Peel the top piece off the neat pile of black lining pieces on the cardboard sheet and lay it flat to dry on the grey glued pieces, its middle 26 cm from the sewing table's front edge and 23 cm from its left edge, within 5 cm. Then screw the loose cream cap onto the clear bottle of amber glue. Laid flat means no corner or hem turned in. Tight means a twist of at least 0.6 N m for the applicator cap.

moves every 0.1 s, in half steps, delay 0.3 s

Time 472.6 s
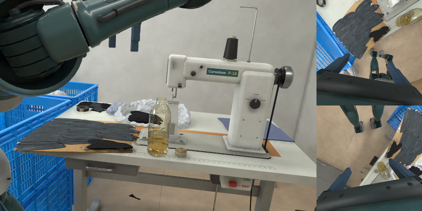C515 R472513449500600500436500577110e511473387 L423514510500600499564499423110e348458506

hold
R500506500 L500506500
R500520500e500518500 L500520500e500518500
R500536500e500536500 L500536500e500536500
R500542500e500544500 L500542500e500544500
R500538500e500540500 L500538500e500540500
R500526500e498528501 L500526500e499530498
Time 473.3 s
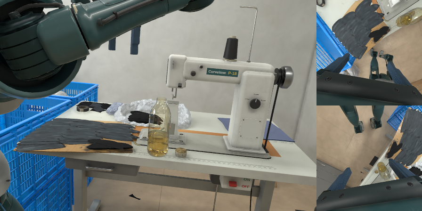C515 R472516449500600500436500577110e511474387 L423517510500600499564499423110e348459506

hold
R500500500
hold
hold
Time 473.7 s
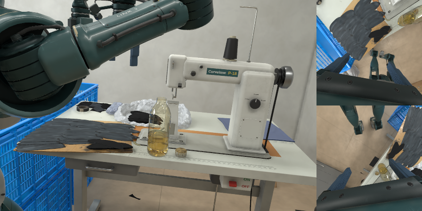C515 R472523449500600500436500577110e511483387 L423524510500600499564499423110e348468506

hold
L499500503
L491502510500496500500
L483506522502488499500
L473512534504482499500
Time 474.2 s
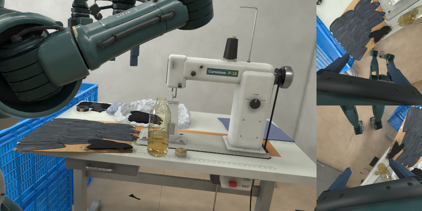C515 R472523449500600500436500577110e511483387 L423524510500600499564499423110e348468506

L462518547504478499500
L455526554504474499500
L445536558502468499500
L439546558502464499500
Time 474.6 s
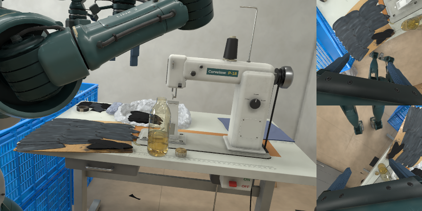C515 R472523449500600500436500577110e511483387 L419526516500600501571500430110e344470507

L436558557500464500500
L438574550498464501500
L444588539497464503500
L455598528498466505500
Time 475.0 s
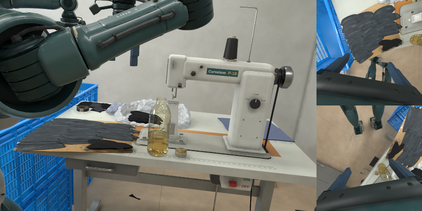C515 R472523449500600500436500577110e511483387 L406535528501600502586500449110e334481508

L468608517496470506500e484604513
L486616503496474506500e496612517
L507616491496480506500e513612516
L531610479496486506500e530614516
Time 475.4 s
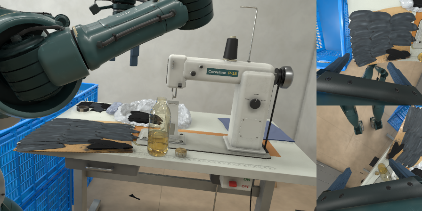C515 R472523449500600500436500577110e511483387 L396554536499600499596501473110e326500511

L554598473496492501500e545604517
L576584470495498498500e560592517
L593568468493504494500e576582518
L605552466495510493500e584568517
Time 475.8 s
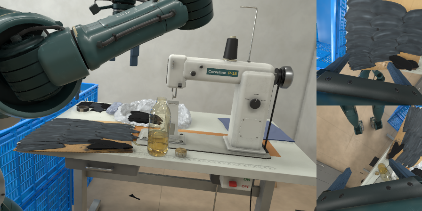C515 R472523449500600500436500577110e511483387 L399578533495600495599504486110e328524514

L608540462498514494500e590552516
L605528461500514496500e591538514
L599518461503516497500e588526511
L591510463505516496500e585516508
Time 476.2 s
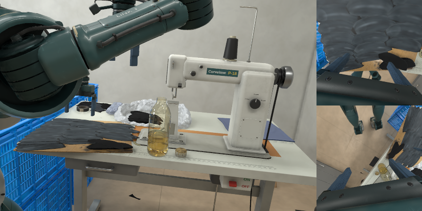C515 R472523449500600500436500577110e511483387 L420592526499600491598500482110e344543518

L581504466507516497500e577508504
L570500471507514497500e567502502
L557498476508512499500e556498502
L542498481506508500500e543496500
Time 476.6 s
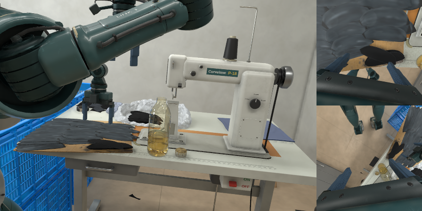C515 R472523449500600500436500577110e511483387 L440596517500600494595499470110e364549520

L531498486504506499500e532494500
L519498493504504499500
hold
hold
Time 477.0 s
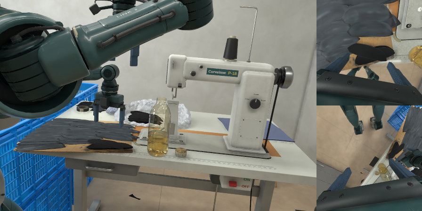C515 R472523449500600500436500577110e511483387 L452596512500600499593500463110e377549521

hold
hold
L506518493500500500460
L513538489500502500460
L516554485500502500460
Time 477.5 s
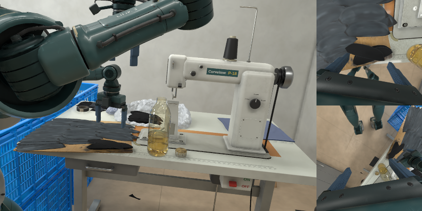C515 R472523449500600500436500577110e511483387 L453596512500600500592500461110e379548520

L519562482500500500460
L516562485500500500460
L510554492500502500467
L504542499
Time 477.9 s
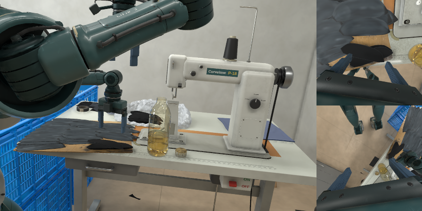C515 R472523449500600500436500577110e511483387 L455603510500600500592500460092e381551519

L501532497
L500526500
L500522500
hold
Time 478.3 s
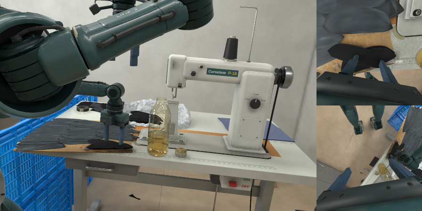C515 R472523449500600500436500577110e511483387 L458614507500600500592500460056e383556516

hold
hold
hold
L500510500
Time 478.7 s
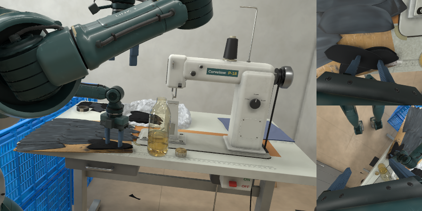C515 R471523448500600500436500577110e511483387 L458616507500600501592500460050e383557515

L500504500
L500502500
hold
hold
hold
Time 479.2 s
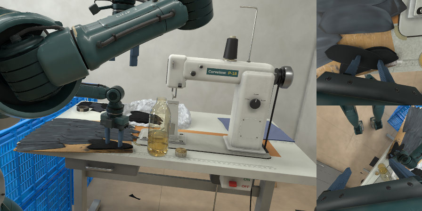C515 R472523449500600500436500577110e511483387 L458616508500600500592500460050e383557515

L500504500500498500490
L501504502500498500490
L501504502500500500490
L498504501500500500490
L498504501500500500490
L497504499498500501490
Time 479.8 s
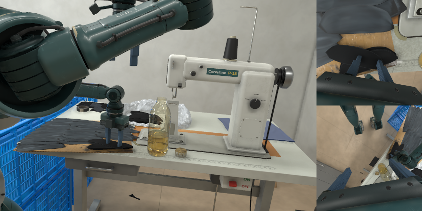C515 R472523449500600500436500577110e511483387 L458616508500600500592500461041e383557515

L499504498498500501490
L499504498500500500490
L499504498500500500490
L497504499500500500494
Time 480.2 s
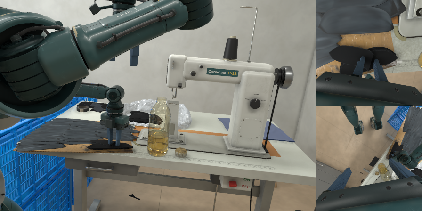C515 R472523449500600500436500577110e511483387 L458616508500600500592500460022e383557515

L497504499500500500494
L496500500
L488480503
L483454507
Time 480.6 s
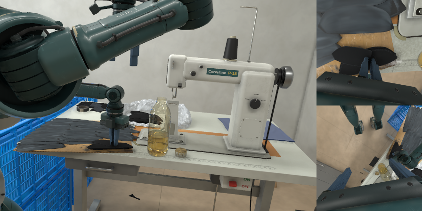C515 R472523449500600500436500577110e511483387 L458616507501600500592499460004e383557515

L477426511
L470408512e475458525
L466402513
L466404513
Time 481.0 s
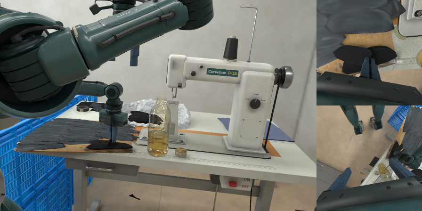C515 R472523449500600500436500577110e511483387 L456611508501600500592500460003e381555517

L470420512
L478440509
L487468505
L496488501
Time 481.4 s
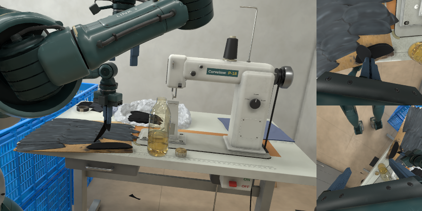C515 R472523449500600500436500577110e511483387 L449591511501600501592499460003e375547521

hold
hold
hold
hold
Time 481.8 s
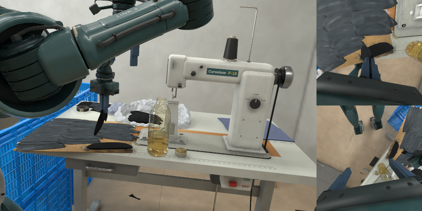C515 R472523449500600500436500577110e511483387 L446583512500600500592500460003e373543523

hold
hold
hold
hold
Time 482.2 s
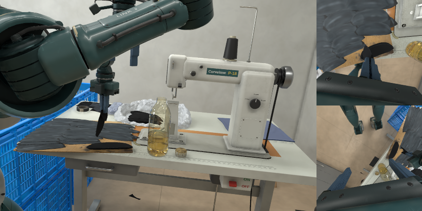C515 R472523449500600500436500577110e511483387 L446583512500600500592500460003e373544523

L478498515499496498500
L454498531499490496500
L430496547498486494500
L417494556497484493500
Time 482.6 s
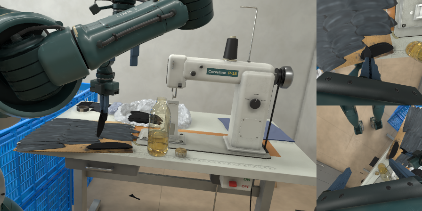C515 R472523449500600500436500577110e511483387 L446583512500600500592500460003e373544523

L410492561498482490500
L409492559498482490500
L409494559497482493500
L411494563496482491500
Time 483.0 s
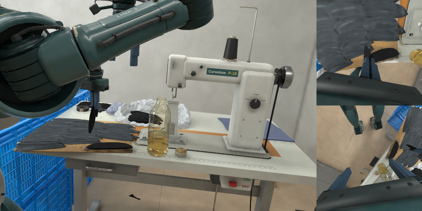C515 R472523449500600500436500577110e511483387 L433582522504600499595496469003e356539523

L414496566497484488500
L419502568497486488500
L443514578498492484500
L468530588498496477500
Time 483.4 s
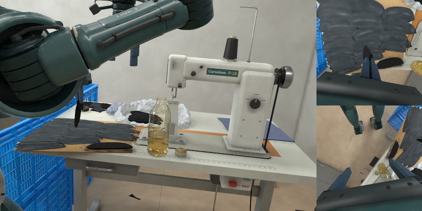C515 R472523449500600500436500577110e511483387 L413581535512599498598488483003e334526517

L510544575497500475500
L550550556497500475500
L580554529498500479500
L596556510499500481500e554562524
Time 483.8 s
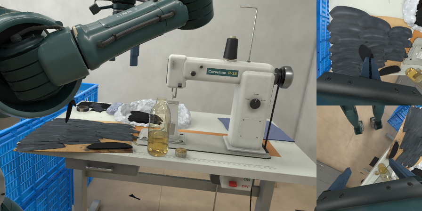C515 R472523449500600500436500577110e511483387 L401584552525597497596475490003e325516512

L598556498500500483500e554560518
L589554497500500489500e557558514
L551550497501500508500
L516540498504500526500
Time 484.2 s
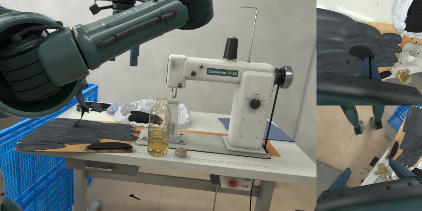C515 R472523449500600500436500577110e511483387 L415595560540592495591460491003e335529517

L497534499505500535500
L494534500504500537500
L492534501504500533500
L492532501503498529500
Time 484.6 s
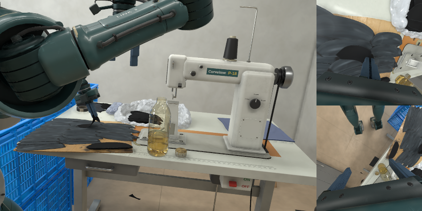C515 R472523449500600500436500577110e511483387 L426606559536593496593464490003e346538520

L493528498503498525500
L497524499503500518500
L497520499501500513500
L498516501502500510500
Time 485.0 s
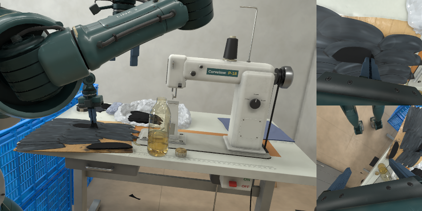C515 R472523449500600500436500577110e511483387 L424613560512599498599488490003e356542522

hold
hold
hold
L498502501
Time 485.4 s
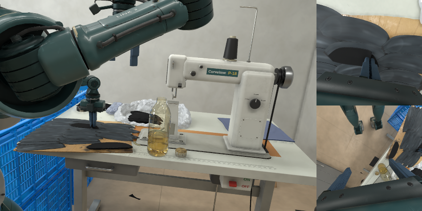C515 R472523449500600500436500577110e511483387 L424617560501600500599499490003e361544522

hold
hold
L498504501
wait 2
L498506501
L498510501
hold
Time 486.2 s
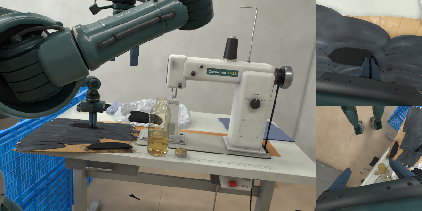C515 R472523449500600500436500577110e511483387 L424618560501600500599499490003e361544522

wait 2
L498508501499500503540
L498506501499500503540
L498506501500500500540
L499506498500500500540
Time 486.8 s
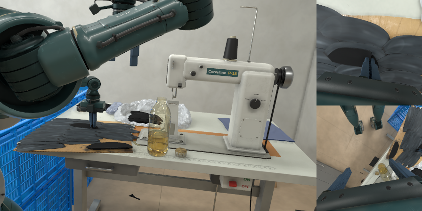C515 R472523449500600500436500577110e511483387 L424618560501600500599499490003e361545522

L499506498500502500535
hold
hold
hold
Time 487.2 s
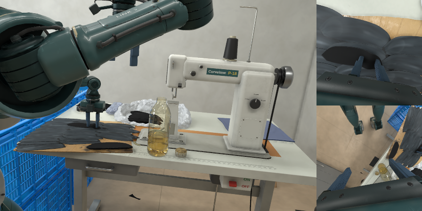C515 R472523449500600500436500577110e511483387 L423618560500600500600500490038e361544522

hold
L500502500
L497486499
L491468499
L477460502
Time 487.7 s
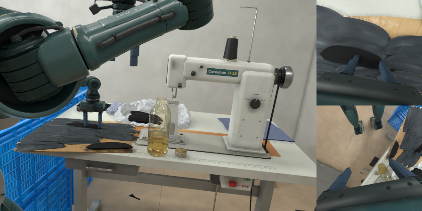C515 R472523449500600500436500577110e511483387 L423618560500600500599500489059e361544522

L467468502
L477484502
L492494501
hold
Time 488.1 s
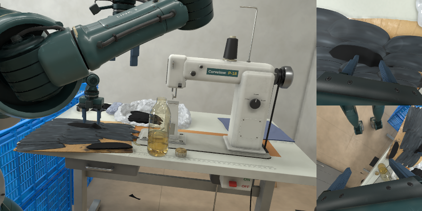C515 R472523449500600500436500577110e511483387 L421612560500600500599500489060e358542522

hold
hold
hold
L502500499
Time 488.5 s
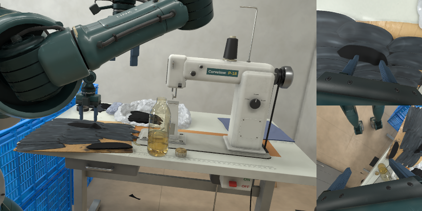C515 R472523449500600500436500577110e511483387 L418610560500600500599500489060e355540522

hold
L502500499
hold
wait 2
R499510503504502511500 L490510502
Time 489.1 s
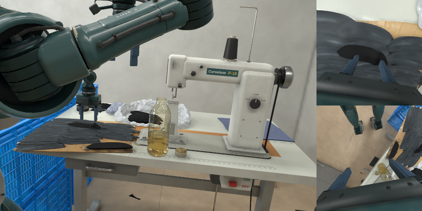C515 R472523449500600500436500577110e511483387 L418610560500600500599500489060e355540522

R500524504509506524500 L482522503
R500536506515510537500 L484528502
R500544506519514548500 L490528502
R500548504521518554500 L496528500
R499548503521520554500 L500524500
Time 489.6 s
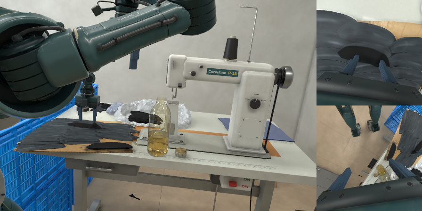C515 R472524449494600502437495578110e514487384 L417612560500600500599500489060e354541522

R499546503520524552500 L500514500
R500544500519526553500e510578417 L499504498
R503544501518528551500 L500490500e497490503
R504544500516530552500 L499470498
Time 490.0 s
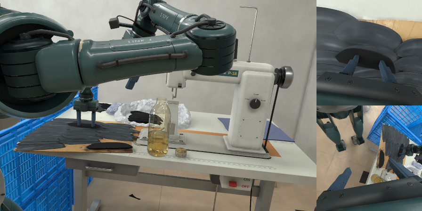C515 R471535450457588521458460581110e522505371 L415618561500600500599500489060e354543521

R506542498515532550500 L499444492
R508542499514534548500 L498428484
R510542503513536549500 L496424474
R513544506510538548500 L495430465
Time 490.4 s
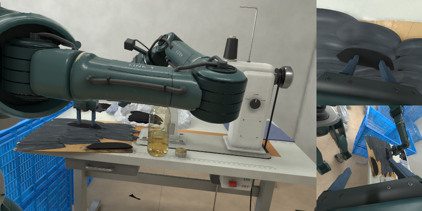C515 R472545450434562543495439579110e522522353 L415615561500600500599500489060e353541522

R516544509509540546500 L496444467
R520544514509542546500 L497458475
R522546519508544542500 L499478487
R527550524505546541500
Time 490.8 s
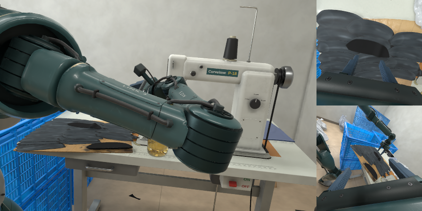C515 R474555451432532566539438569110e517535339 L414599555500600501599500489060e347535522

R529550531503546540500
R534552538502548538500
R539554545501550536500
R542556548500552534500
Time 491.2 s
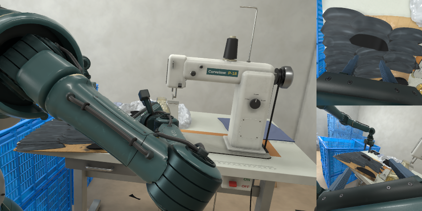C515 R478565454452508587576454546110e509549332 L414593552500600500599500489060e345533521

R543558554498552533500
R543556556496550529500
R540548553496544523500
R533542547497538519500
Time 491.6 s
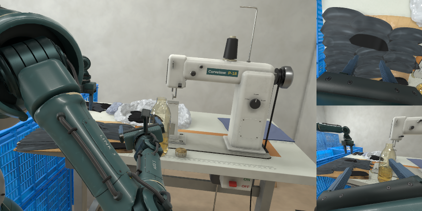C515 R486577463486499599597477513110e494570334 L414594552500600500599500489060e345533521

R526534539497530514500
R519524531498522511500
R511512517498514507500
hold
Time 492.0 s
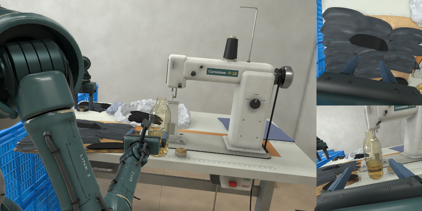C515 R495588474519502598598495481110e475586346 L414594552500600500599500489060e345533521

hold
hold
hold
hold
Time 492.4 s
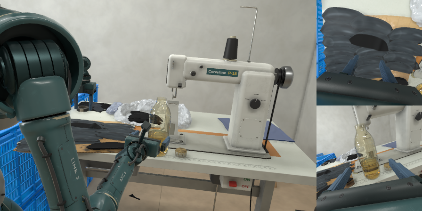C515 R497592478530505595595501470110e467590352 L414594552500600500599500489060e345533521

R501498502
hold
hold
hold
R504504520
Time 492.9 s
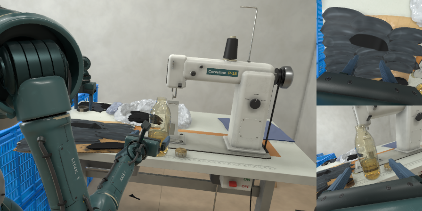C515 R497591479530505595595500470110e468590352 L414594552500600500599500489060e345533521

R509508544500498500500
R513508566
R518510574
R518506574
R518504568
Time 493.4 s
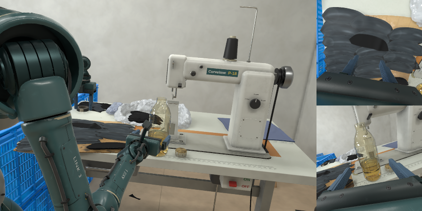C515 R498592483529505596596500471110e469590357 L414594552500600500599500489060e345533521

R517502554
R513502544
R511502534
R509502529
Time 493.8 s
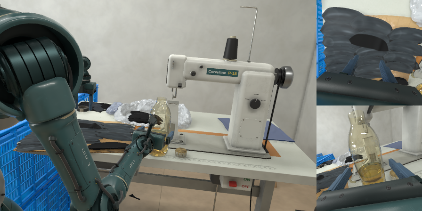C515 R502594499529505596596500471110e470589373 L414594552500600500599500489060e345533521

R506500515
R502500506
hold
hold
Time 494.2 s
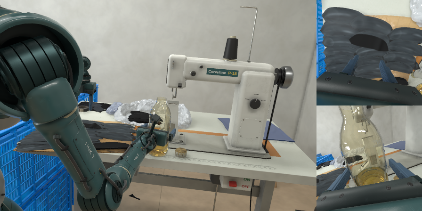C515 R505594507529505596596500471110e471587382 L414594552500600500599500489060e345533521

hold
hold
hold
R499502498
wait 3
R499500498500500500460
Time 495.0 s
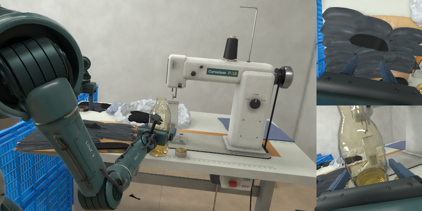C515 R505595508529505596596500471110e471587383 L414594552500600500599500489060e345533521

R499500498500500500460
R499500498500500500460
R500500500500500500462
hold
hold
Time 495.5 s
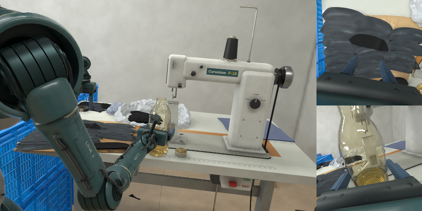C515 R505594507529505596596500471093e471587382 L414594552500600500599500489060e345533521

hold
R503500501
R503490501
R501480502
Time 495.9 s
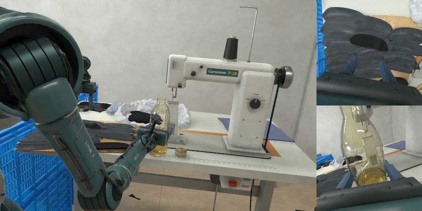C515 R505594507529505596596500471076e471587382 L414594552500600500599500489060e345533521

R499468503
R498466501
R500476500e506496500
hold
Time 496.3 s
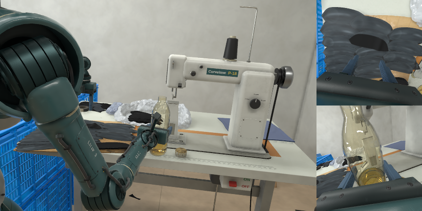C515 R505592508529506596596500471072e472586382 L414594552500600500599500489060e345533521

R498494501
hold
hold
hold
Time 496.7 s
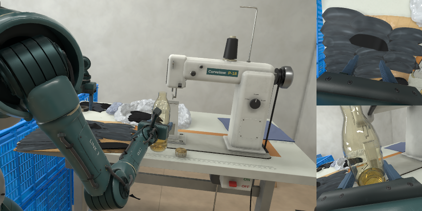C515 R505589508529506596596500471072e475585382 L414594552500600500599500489060e345532521

hold
R498496501
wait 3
R503498481 L521500481497488497510
R508498460 L543500457491476493500
R515500440 L567498435487464490500
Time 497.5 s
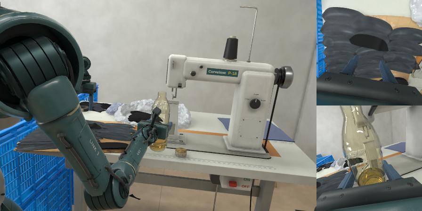C515 R505588508529505596596500471072e474585382 L414594552500600500599500489060e345532521

R517498433 L583498422484454487500
R519500428 L592500412482450486500e538524504
R518498426 L597500408482448486500e542524503
R518498426 L598498410483448485500
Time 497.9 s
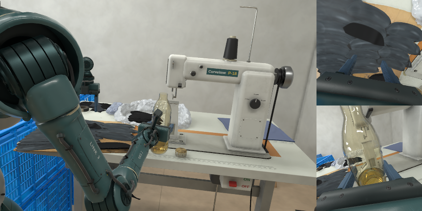C515 R506588500529506596596500471072e477586374 L423594544505600495600495506070e349535522

R519498428 L598498415483448483500
R518500431 L602500420481450484500
R515498438 L603500428482452486500
R514498447 L606502437484454487500
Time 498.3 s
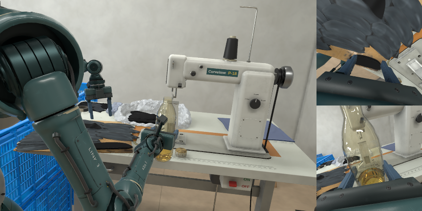C515 R510589484529506596596500471072e480585358 L443593524519597486589489544070e358541522

R511498457 L611504448486456486500
R508498467 L615506459487458488500e584530478
R508498476 L619508469487460488500e590524473
R506498487 L621508479487464490500e593520468
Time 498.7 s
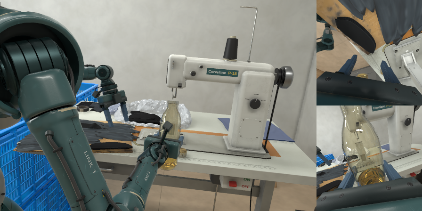C515 R514589470529506596596500471072e481583345 L466594508535592483566488574070e372550520

L623508486489468489500e598514460
L622510493490470491500e594506455
L614510496492472490500e590498454
L598510498493476492500
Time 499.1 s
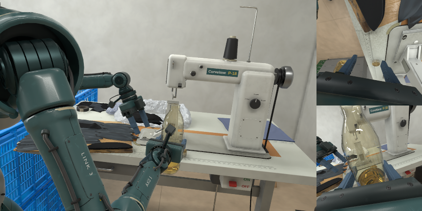C515 R515589465529505596596500471072e481582340 L492595500546587486541493591070e392556514

L579506499495480493500
L561504502496484495500
L542504503499488496500
L522502502
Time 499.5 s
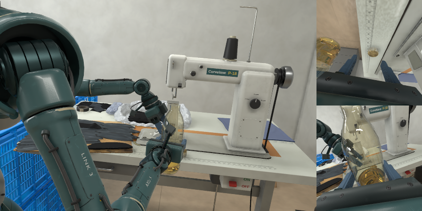C515 R515589465529505595596501471072e481582340 L516597498554584490521498598070e411556504

L507500502
hold
hold
hold
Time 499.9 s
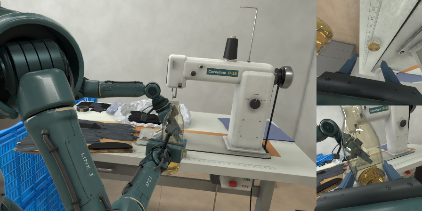C515 R515589465529505595596501471072e481582340 L526598498556582493513500599070e420554498

hold
L498498501
hold
hold
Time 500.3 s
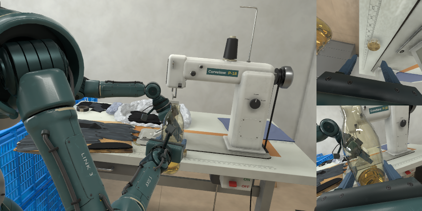C515 R515589465529505595596500471072e481582340 L526598498557582493513500599070e420554498

hold
L508518505
L517536511
L519550510
L516554509
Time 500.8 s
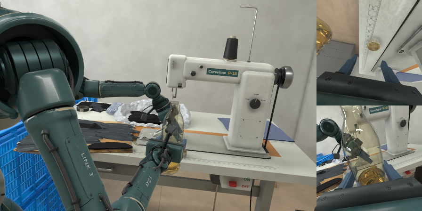C515 R515589465529505595596500471072e481582340 L526598499557582493513500599070e420554498

L508552505
L503542501
L500534500
L500528500
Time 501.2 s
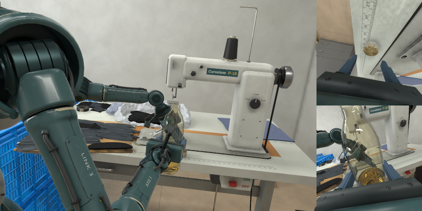C515 R515589465529505595596500471072e481582340 L530608501557582493513500599070e425554493

L498516501
hold
hold
hold
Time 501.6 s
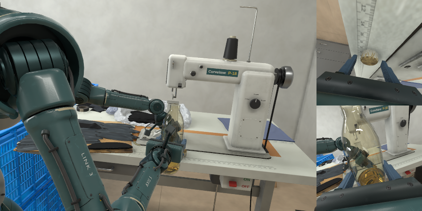C515 R515589465529505595596500471072e481582340 L530616501557582493513500599070e427555489

L498500501500500500460
L498500501500500500460
L498500501498500501460
L500500500500500500460
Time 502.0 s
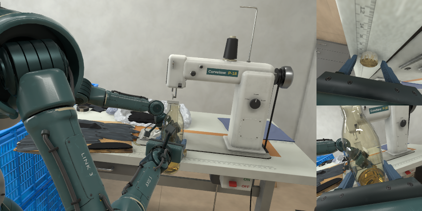C515 R515589465529505595596500471072e481582340 L530617501557582493513499599070e427555488

L502498499499500498460
L499498498500500500490
L487488501500500500490
L470478501500500500490
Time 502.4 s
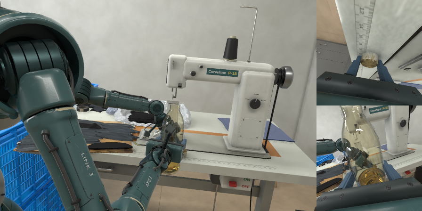C515 R515589465529505595596500471072e481582340 L530617501557582493513500599046e427555488

L445482502e430526553
L429492500e418530554
L425498499e419540534
L431502499e427546511
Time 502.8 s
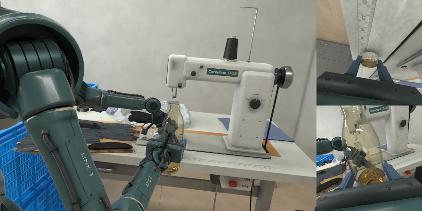C515 R515589465529505596596500471072e481582340 L526614501557582493512500599046e422557492

L446506500e447540495
L460514501e463534489
L474518499e475526486
L483518500e485518489
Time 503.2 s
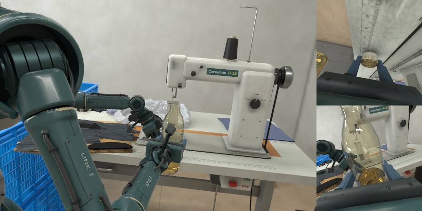C515 R515589465529505595596500471072e481582340 L510613501557582493512500599046e405566500

L494510500e493508492
hold
hold
hold
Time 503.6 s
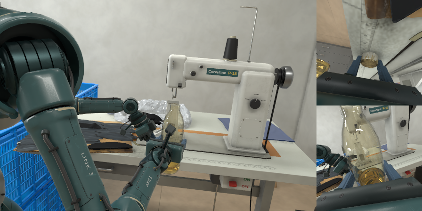C515 R515589465529505595596500471072e481582340 L505617501557582493513500599046e399571497

L497502499500500500524
Le499510492
hold
L502500499501502502500e506506489
L501498502504508509500e519494495
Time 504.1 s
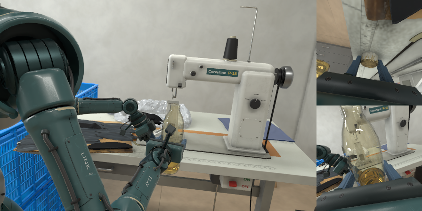C515 R515589465529505595596500471072e481582340 L505617501557582493513500599051e399572497

L499498498507512519500
L499496498511518528500
L497500499511522534500
L499500498510524537500
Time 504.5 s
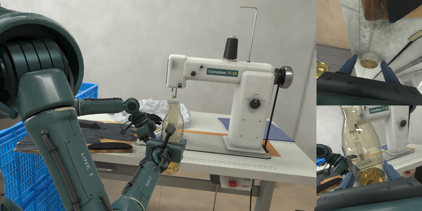C515 R515589465529505595596500471072e481582340 L505617501553585492516499599070e401573495

L497500499512522536500
L497502499512522536500
L496504500511522534500
L497502499510520531500
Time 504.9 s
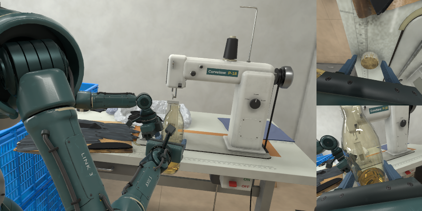C515 R515589465529505595596500471072e481582340 L505617501529596493533497594070e413564495

R499498498501498497500 L498502501509516524500
L498500501506510515500
R500498500500500500500
hold
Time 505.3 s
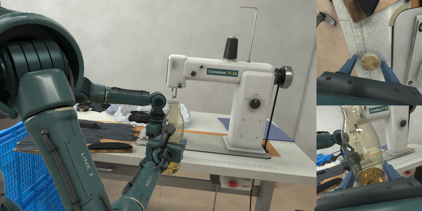C515 R515589465529505596596500471072e481582340 L504618501504600498548499588070e427554490

hold
L498500501500500500460
L496500501500500500460
L498500501500500500460
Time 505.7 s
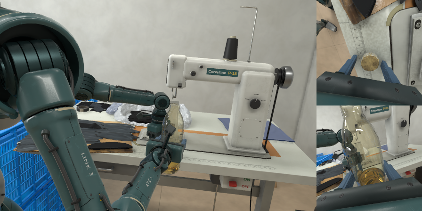C515 R515589465529505596596500471072e481582340 L504618501500600500550500586070e431550487

L500500500499500498460
L502500499499500498460
L500496500500500500490
L501474497500500500490
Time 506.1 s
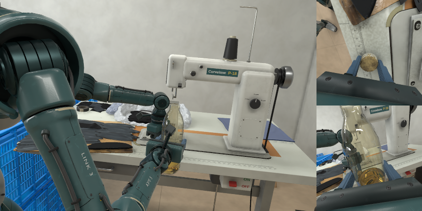C515 R515589465529505596596500471072e481582340 L503618501500600500550500586046e431551487

L501446497500500500490
L501420487500502500500
L501402474500506500500e494480524
L501394463500510500500e502472521
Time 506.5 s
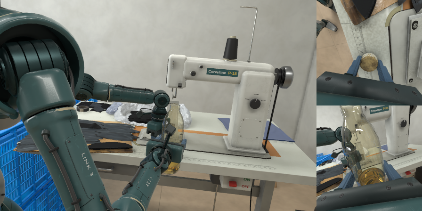C515 R515589465529505596596500471072e481582340 L504614501500600500550500586045e430551488

L500392457501510502500
L502396450499510503500
L504398445498512501500
L504400438500514500500
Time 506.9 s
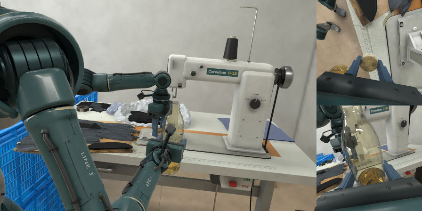C515 R515589465529505596596500471072e481581340 L504593495501600500555499584045e429547493

L502406435500514500500
L502414435501512502500e527458481
L503420437498512501500e523446489
L506432444500510500500e519440493
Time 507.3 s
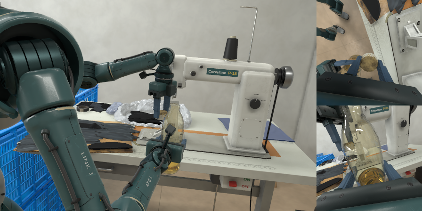C515 R515589465529505596596500471072e481581340 L505571483501600500562499578045e433540492

L508448454500510500500e518442491
L510464464498508501500e513452490
L511476472498506501500e508458493
L507488484e503474497
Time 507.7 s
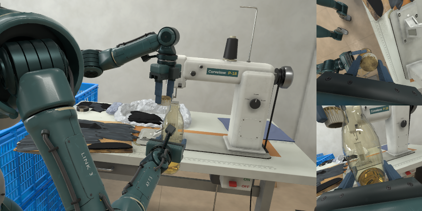C515 R515589465529505596596500471072e481582340 L506555470500600501568499573045e438529489

Le503496497
hold
hold
L510500492495502493500e498496505
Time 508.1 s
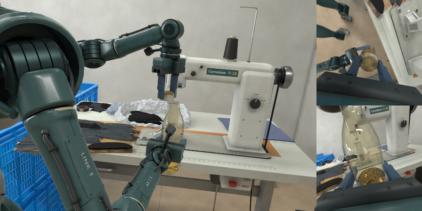C515 R515589465529505596596500471072e481581340 L507551465500600500571500570045e440521487

L521504483489502487500e497496508
L523506482486500486500e495504508
L518508485486498486500e494514511
L512508487490500491500
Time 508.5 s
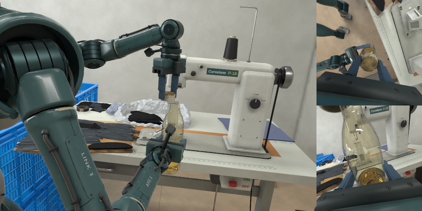C515 R515588465529505596596500471072e481582340 L509551464503600497572500570045e440521487

L509508490496500495500
L507508491
L505506492
L506504493501500502500
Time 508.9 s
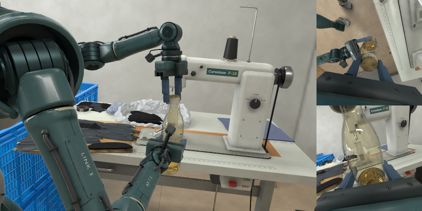C515 R515589465529505596596500471072e481582340 L512553461510599489572500570045e439523489

L506504493503500503500
L503504497509500507500
L499502498513500512500
L498504501514500514500
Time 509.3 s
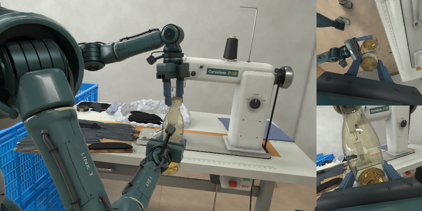C515 R515589465529505596596500471072e481582340 L514554459510599489571500570045e440523487

L498508501511500511500
L498512501507500506500
L498514501
R500498500 L500510500
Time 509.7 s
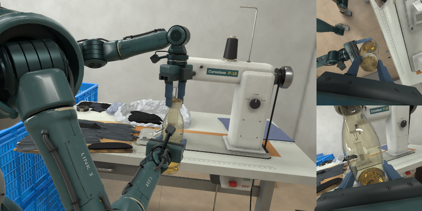C515 R515589465529505596596500471072e481582340 L514555459502600498571500570045e443520481

hold
hold
hold
R498494501500496500500 L498504501500544500500
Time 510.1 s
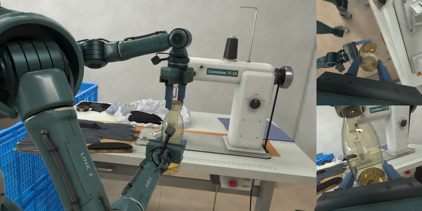C515 R515589465529505596596500471072e481582340 L514557459500600500571500570045e444520479

R498494501500490500500 L501504502500588500500e499480509
R498494501502488499500 L503504501500606500500
R498494501502488499500 L503504501501608502500
R496496500502488499500 L503504501501606502500
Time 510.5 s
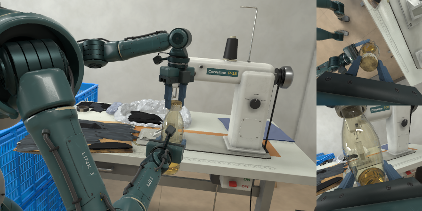C515 R515589465527506596596500473072e481581340 L514557459500600500585500553045e444519480

R496496500502488499500 L503504501498606501500
R496496500501488497500 L503504501498608501500
R497496499501488497500e508492499 L502506499500606500500e501492497
R497496499501488497500e519482499 L504504499500608500500
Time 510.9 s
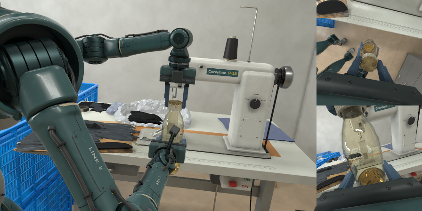C515 R515589465518505598598501482072e487577339 L515557460500600500597500477045e444516480

R496494500501490497500 L502504499501608502500
R498496501501490497500 L503504497500608500500
R494496500501488497500 L501506497502606499500
R496496500500488496500 L501506497500608500500
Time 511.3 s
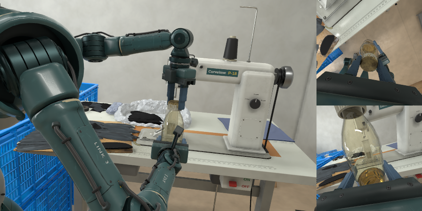C515 R514589465510505599600501490072e491574339 L515557459500600500551500414045e444515479

R496496500499488496500 L501506497500608500500
R496496500500488496500 L501504497500608500500e496496501
R494496500500488496500 L499504496500608500500
R496496500500488496500 L499506498500608500500
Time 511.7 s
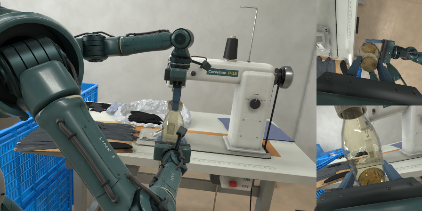C515 R514589465502505600600502498072e495571339 L515557459500600500475500403045e444515479

R496496500500488496500 L499506498499608498500
R496496500500488496500 L499506498499608498500
R496496500501488497500 L499504498500606500500e495496504
R496496500501488497500e520484507 L499504498500608500500
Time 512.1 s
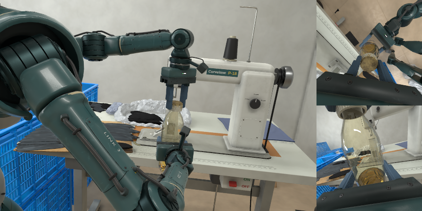C515 R513589465493505600600501507073e499568340 L515557458499600500413499450045e444514479

R496496500499488498500 L498504501499608498500
R496496500499488498500 L498506501499608498500
R496494501501488497500 L498504501499608498500e498498507
R496496500501488497500 L498504501499608498500
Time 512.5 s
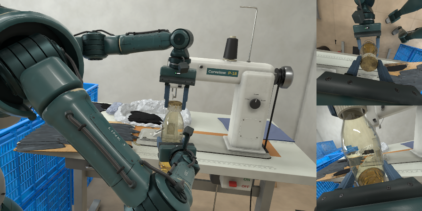C515 R513589465484505599599501516073e502565341 L514558458499600500404499527045e444513479

R498494501501490497500 L499504503499604498500
R498494501502490499500 L501504502499592498500
R496496500500492500500 L501506502500576500500e497498503
R497496499502494499500 L501506502500558500500
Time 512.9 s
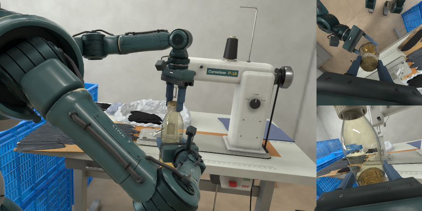C515 R512589465477505597597501523073e505563343 L514558458499600500444499583045e443513481

R498496501502494499500 L500504500499542498500
R497496499 L500506500499526498500
hold
hold
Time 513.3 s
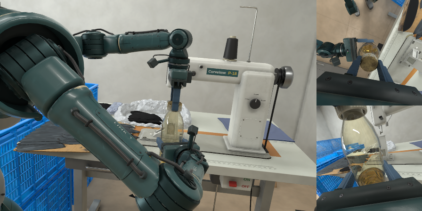C515 R512589465472505596596500528072e506561344 L514558459500600501499499600045e443513481

hold
L500502500500508500530
hold
L500500500
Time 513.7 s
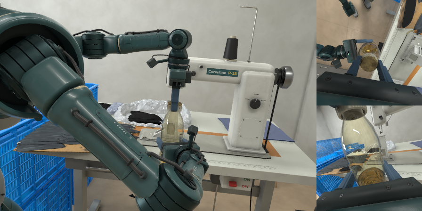C515 R512589465472506596596500528072e506561344 L514558459500600500504500600045e443513481

L500494500
L499472498
L496452500
L482438503
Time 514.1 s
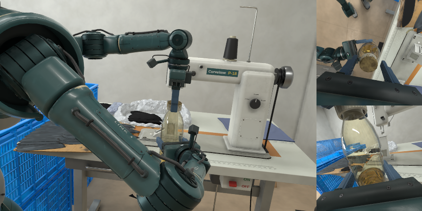C515 R512588465470505595595500531072e506561345 L514558459500600500507500600072e443513481

R500500504500502500500 L464438508
R495498521500508500500 L437456514499500498500e460474569
R493498542500516500500 L413476519e444476588
R489498560500524500500 L401486521e432480589
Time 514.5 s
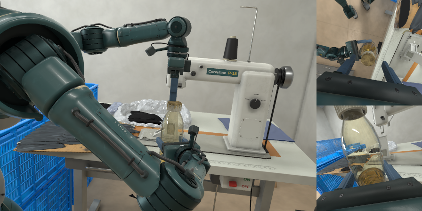C515 R512589465470505595595500530072e506561345 L511547459500600500508500600075e442509482

R489498571501528502500 L401490521e435478575
R487496576501530502500 L417492517e445484556
R487498576500532500500 L436494512
R488498573500530500500 L466496507
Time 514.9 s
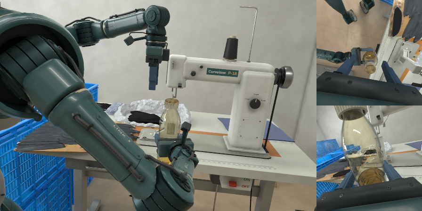C515 R511589473480505598598500520072e504565349 L496542463501600500508500600075e431504499

R489498571501530502500
R489500571501530502500
R488500569500530500500
R491500559500526500500
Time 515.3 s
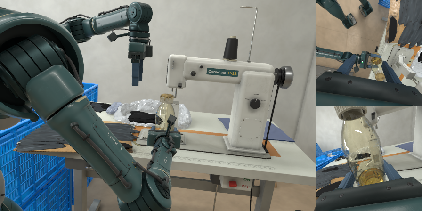C515 R508589489503505600600500497072e496575361 L482541466501600500508500600075e421502508

R490504547500520500500
R496512527500512500500
R497518514
R500520504500502500500
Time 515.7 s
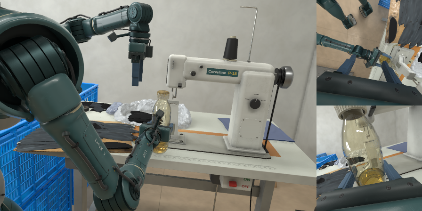C515 R506589505525505597597500475072e481584377 L482541466500600500508500600075e422502508

R498520501
R499512498
hold
hold
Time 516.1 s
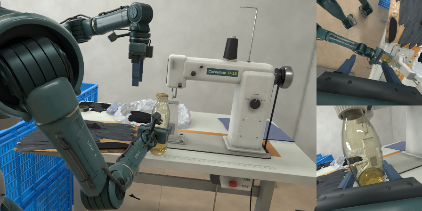C515 R505593508529505596596500471072e472586382 L482541466500600500508500600075e422502508

hold
hold
L499500498
L501500497
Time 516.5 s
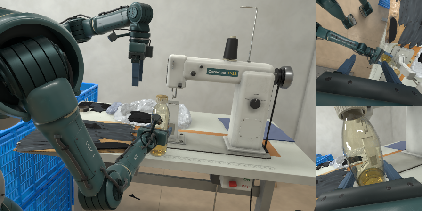C515 R505594508529505596596500471072e471587383 L482541466500600500508500600075e422502508

hold
hold
hold
R499502498500500500538
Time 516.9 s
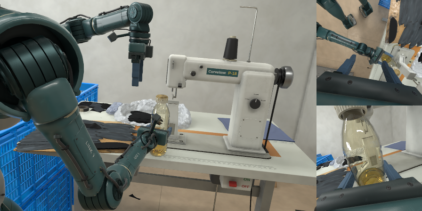C515 R505594508529505596596500471072e471587383 L482541465500600500508500600075e422502508

R499502496
hold
R500500500
hold
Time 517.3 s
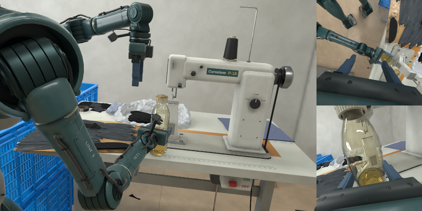C515 R505594508529505596596500471077e471587383 L482541465500600500508500600075e422502508

R499498498
R491496478
R484494453
R480492433
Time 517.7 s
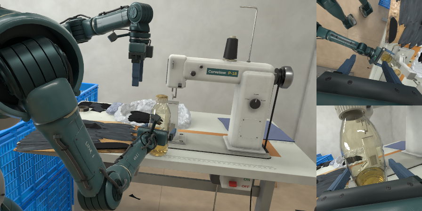C515 R505594507529505596596500471110e471587383 L482541465500600500508500600075e422502508

R476490421
R474490418
R474490418
R480490426
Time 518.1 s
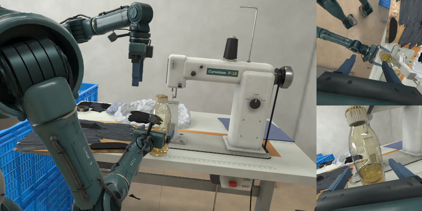C515 R501593496529505596596500471110e471589372 L482541465500600500508500600075e422502508

R484490442
R491494467
hold
hold
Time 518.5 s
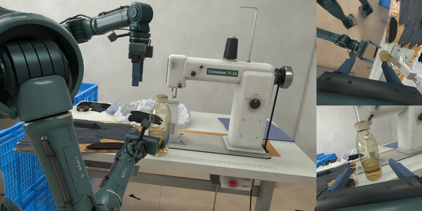C515 R496591479529505596596500471110e470590354 L482541465500600500508500600075e422502508

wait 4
R500502500
hold
hold
hold
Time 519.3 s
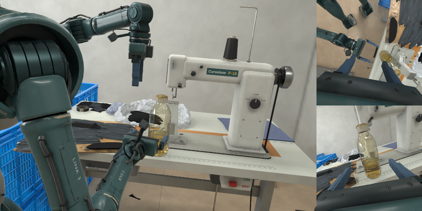C515 R496590477529505596596500471110e469589350 L482541465500600500508500600075e422502508

hold
hold
hold
hold
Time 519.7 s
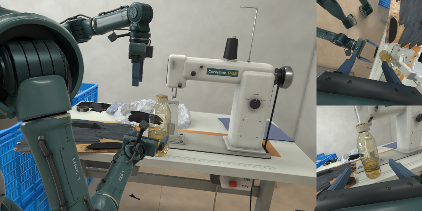C515 R496590477529505596596500471110e469589350 L482541465500600500508500600075e422502508

hold
hold
hold
hold
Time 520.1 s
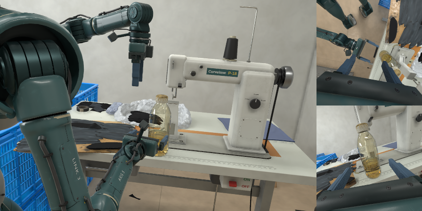C515 R496590477529505596596500471110e469589350 L482541465500600500508500600075e422502508

done
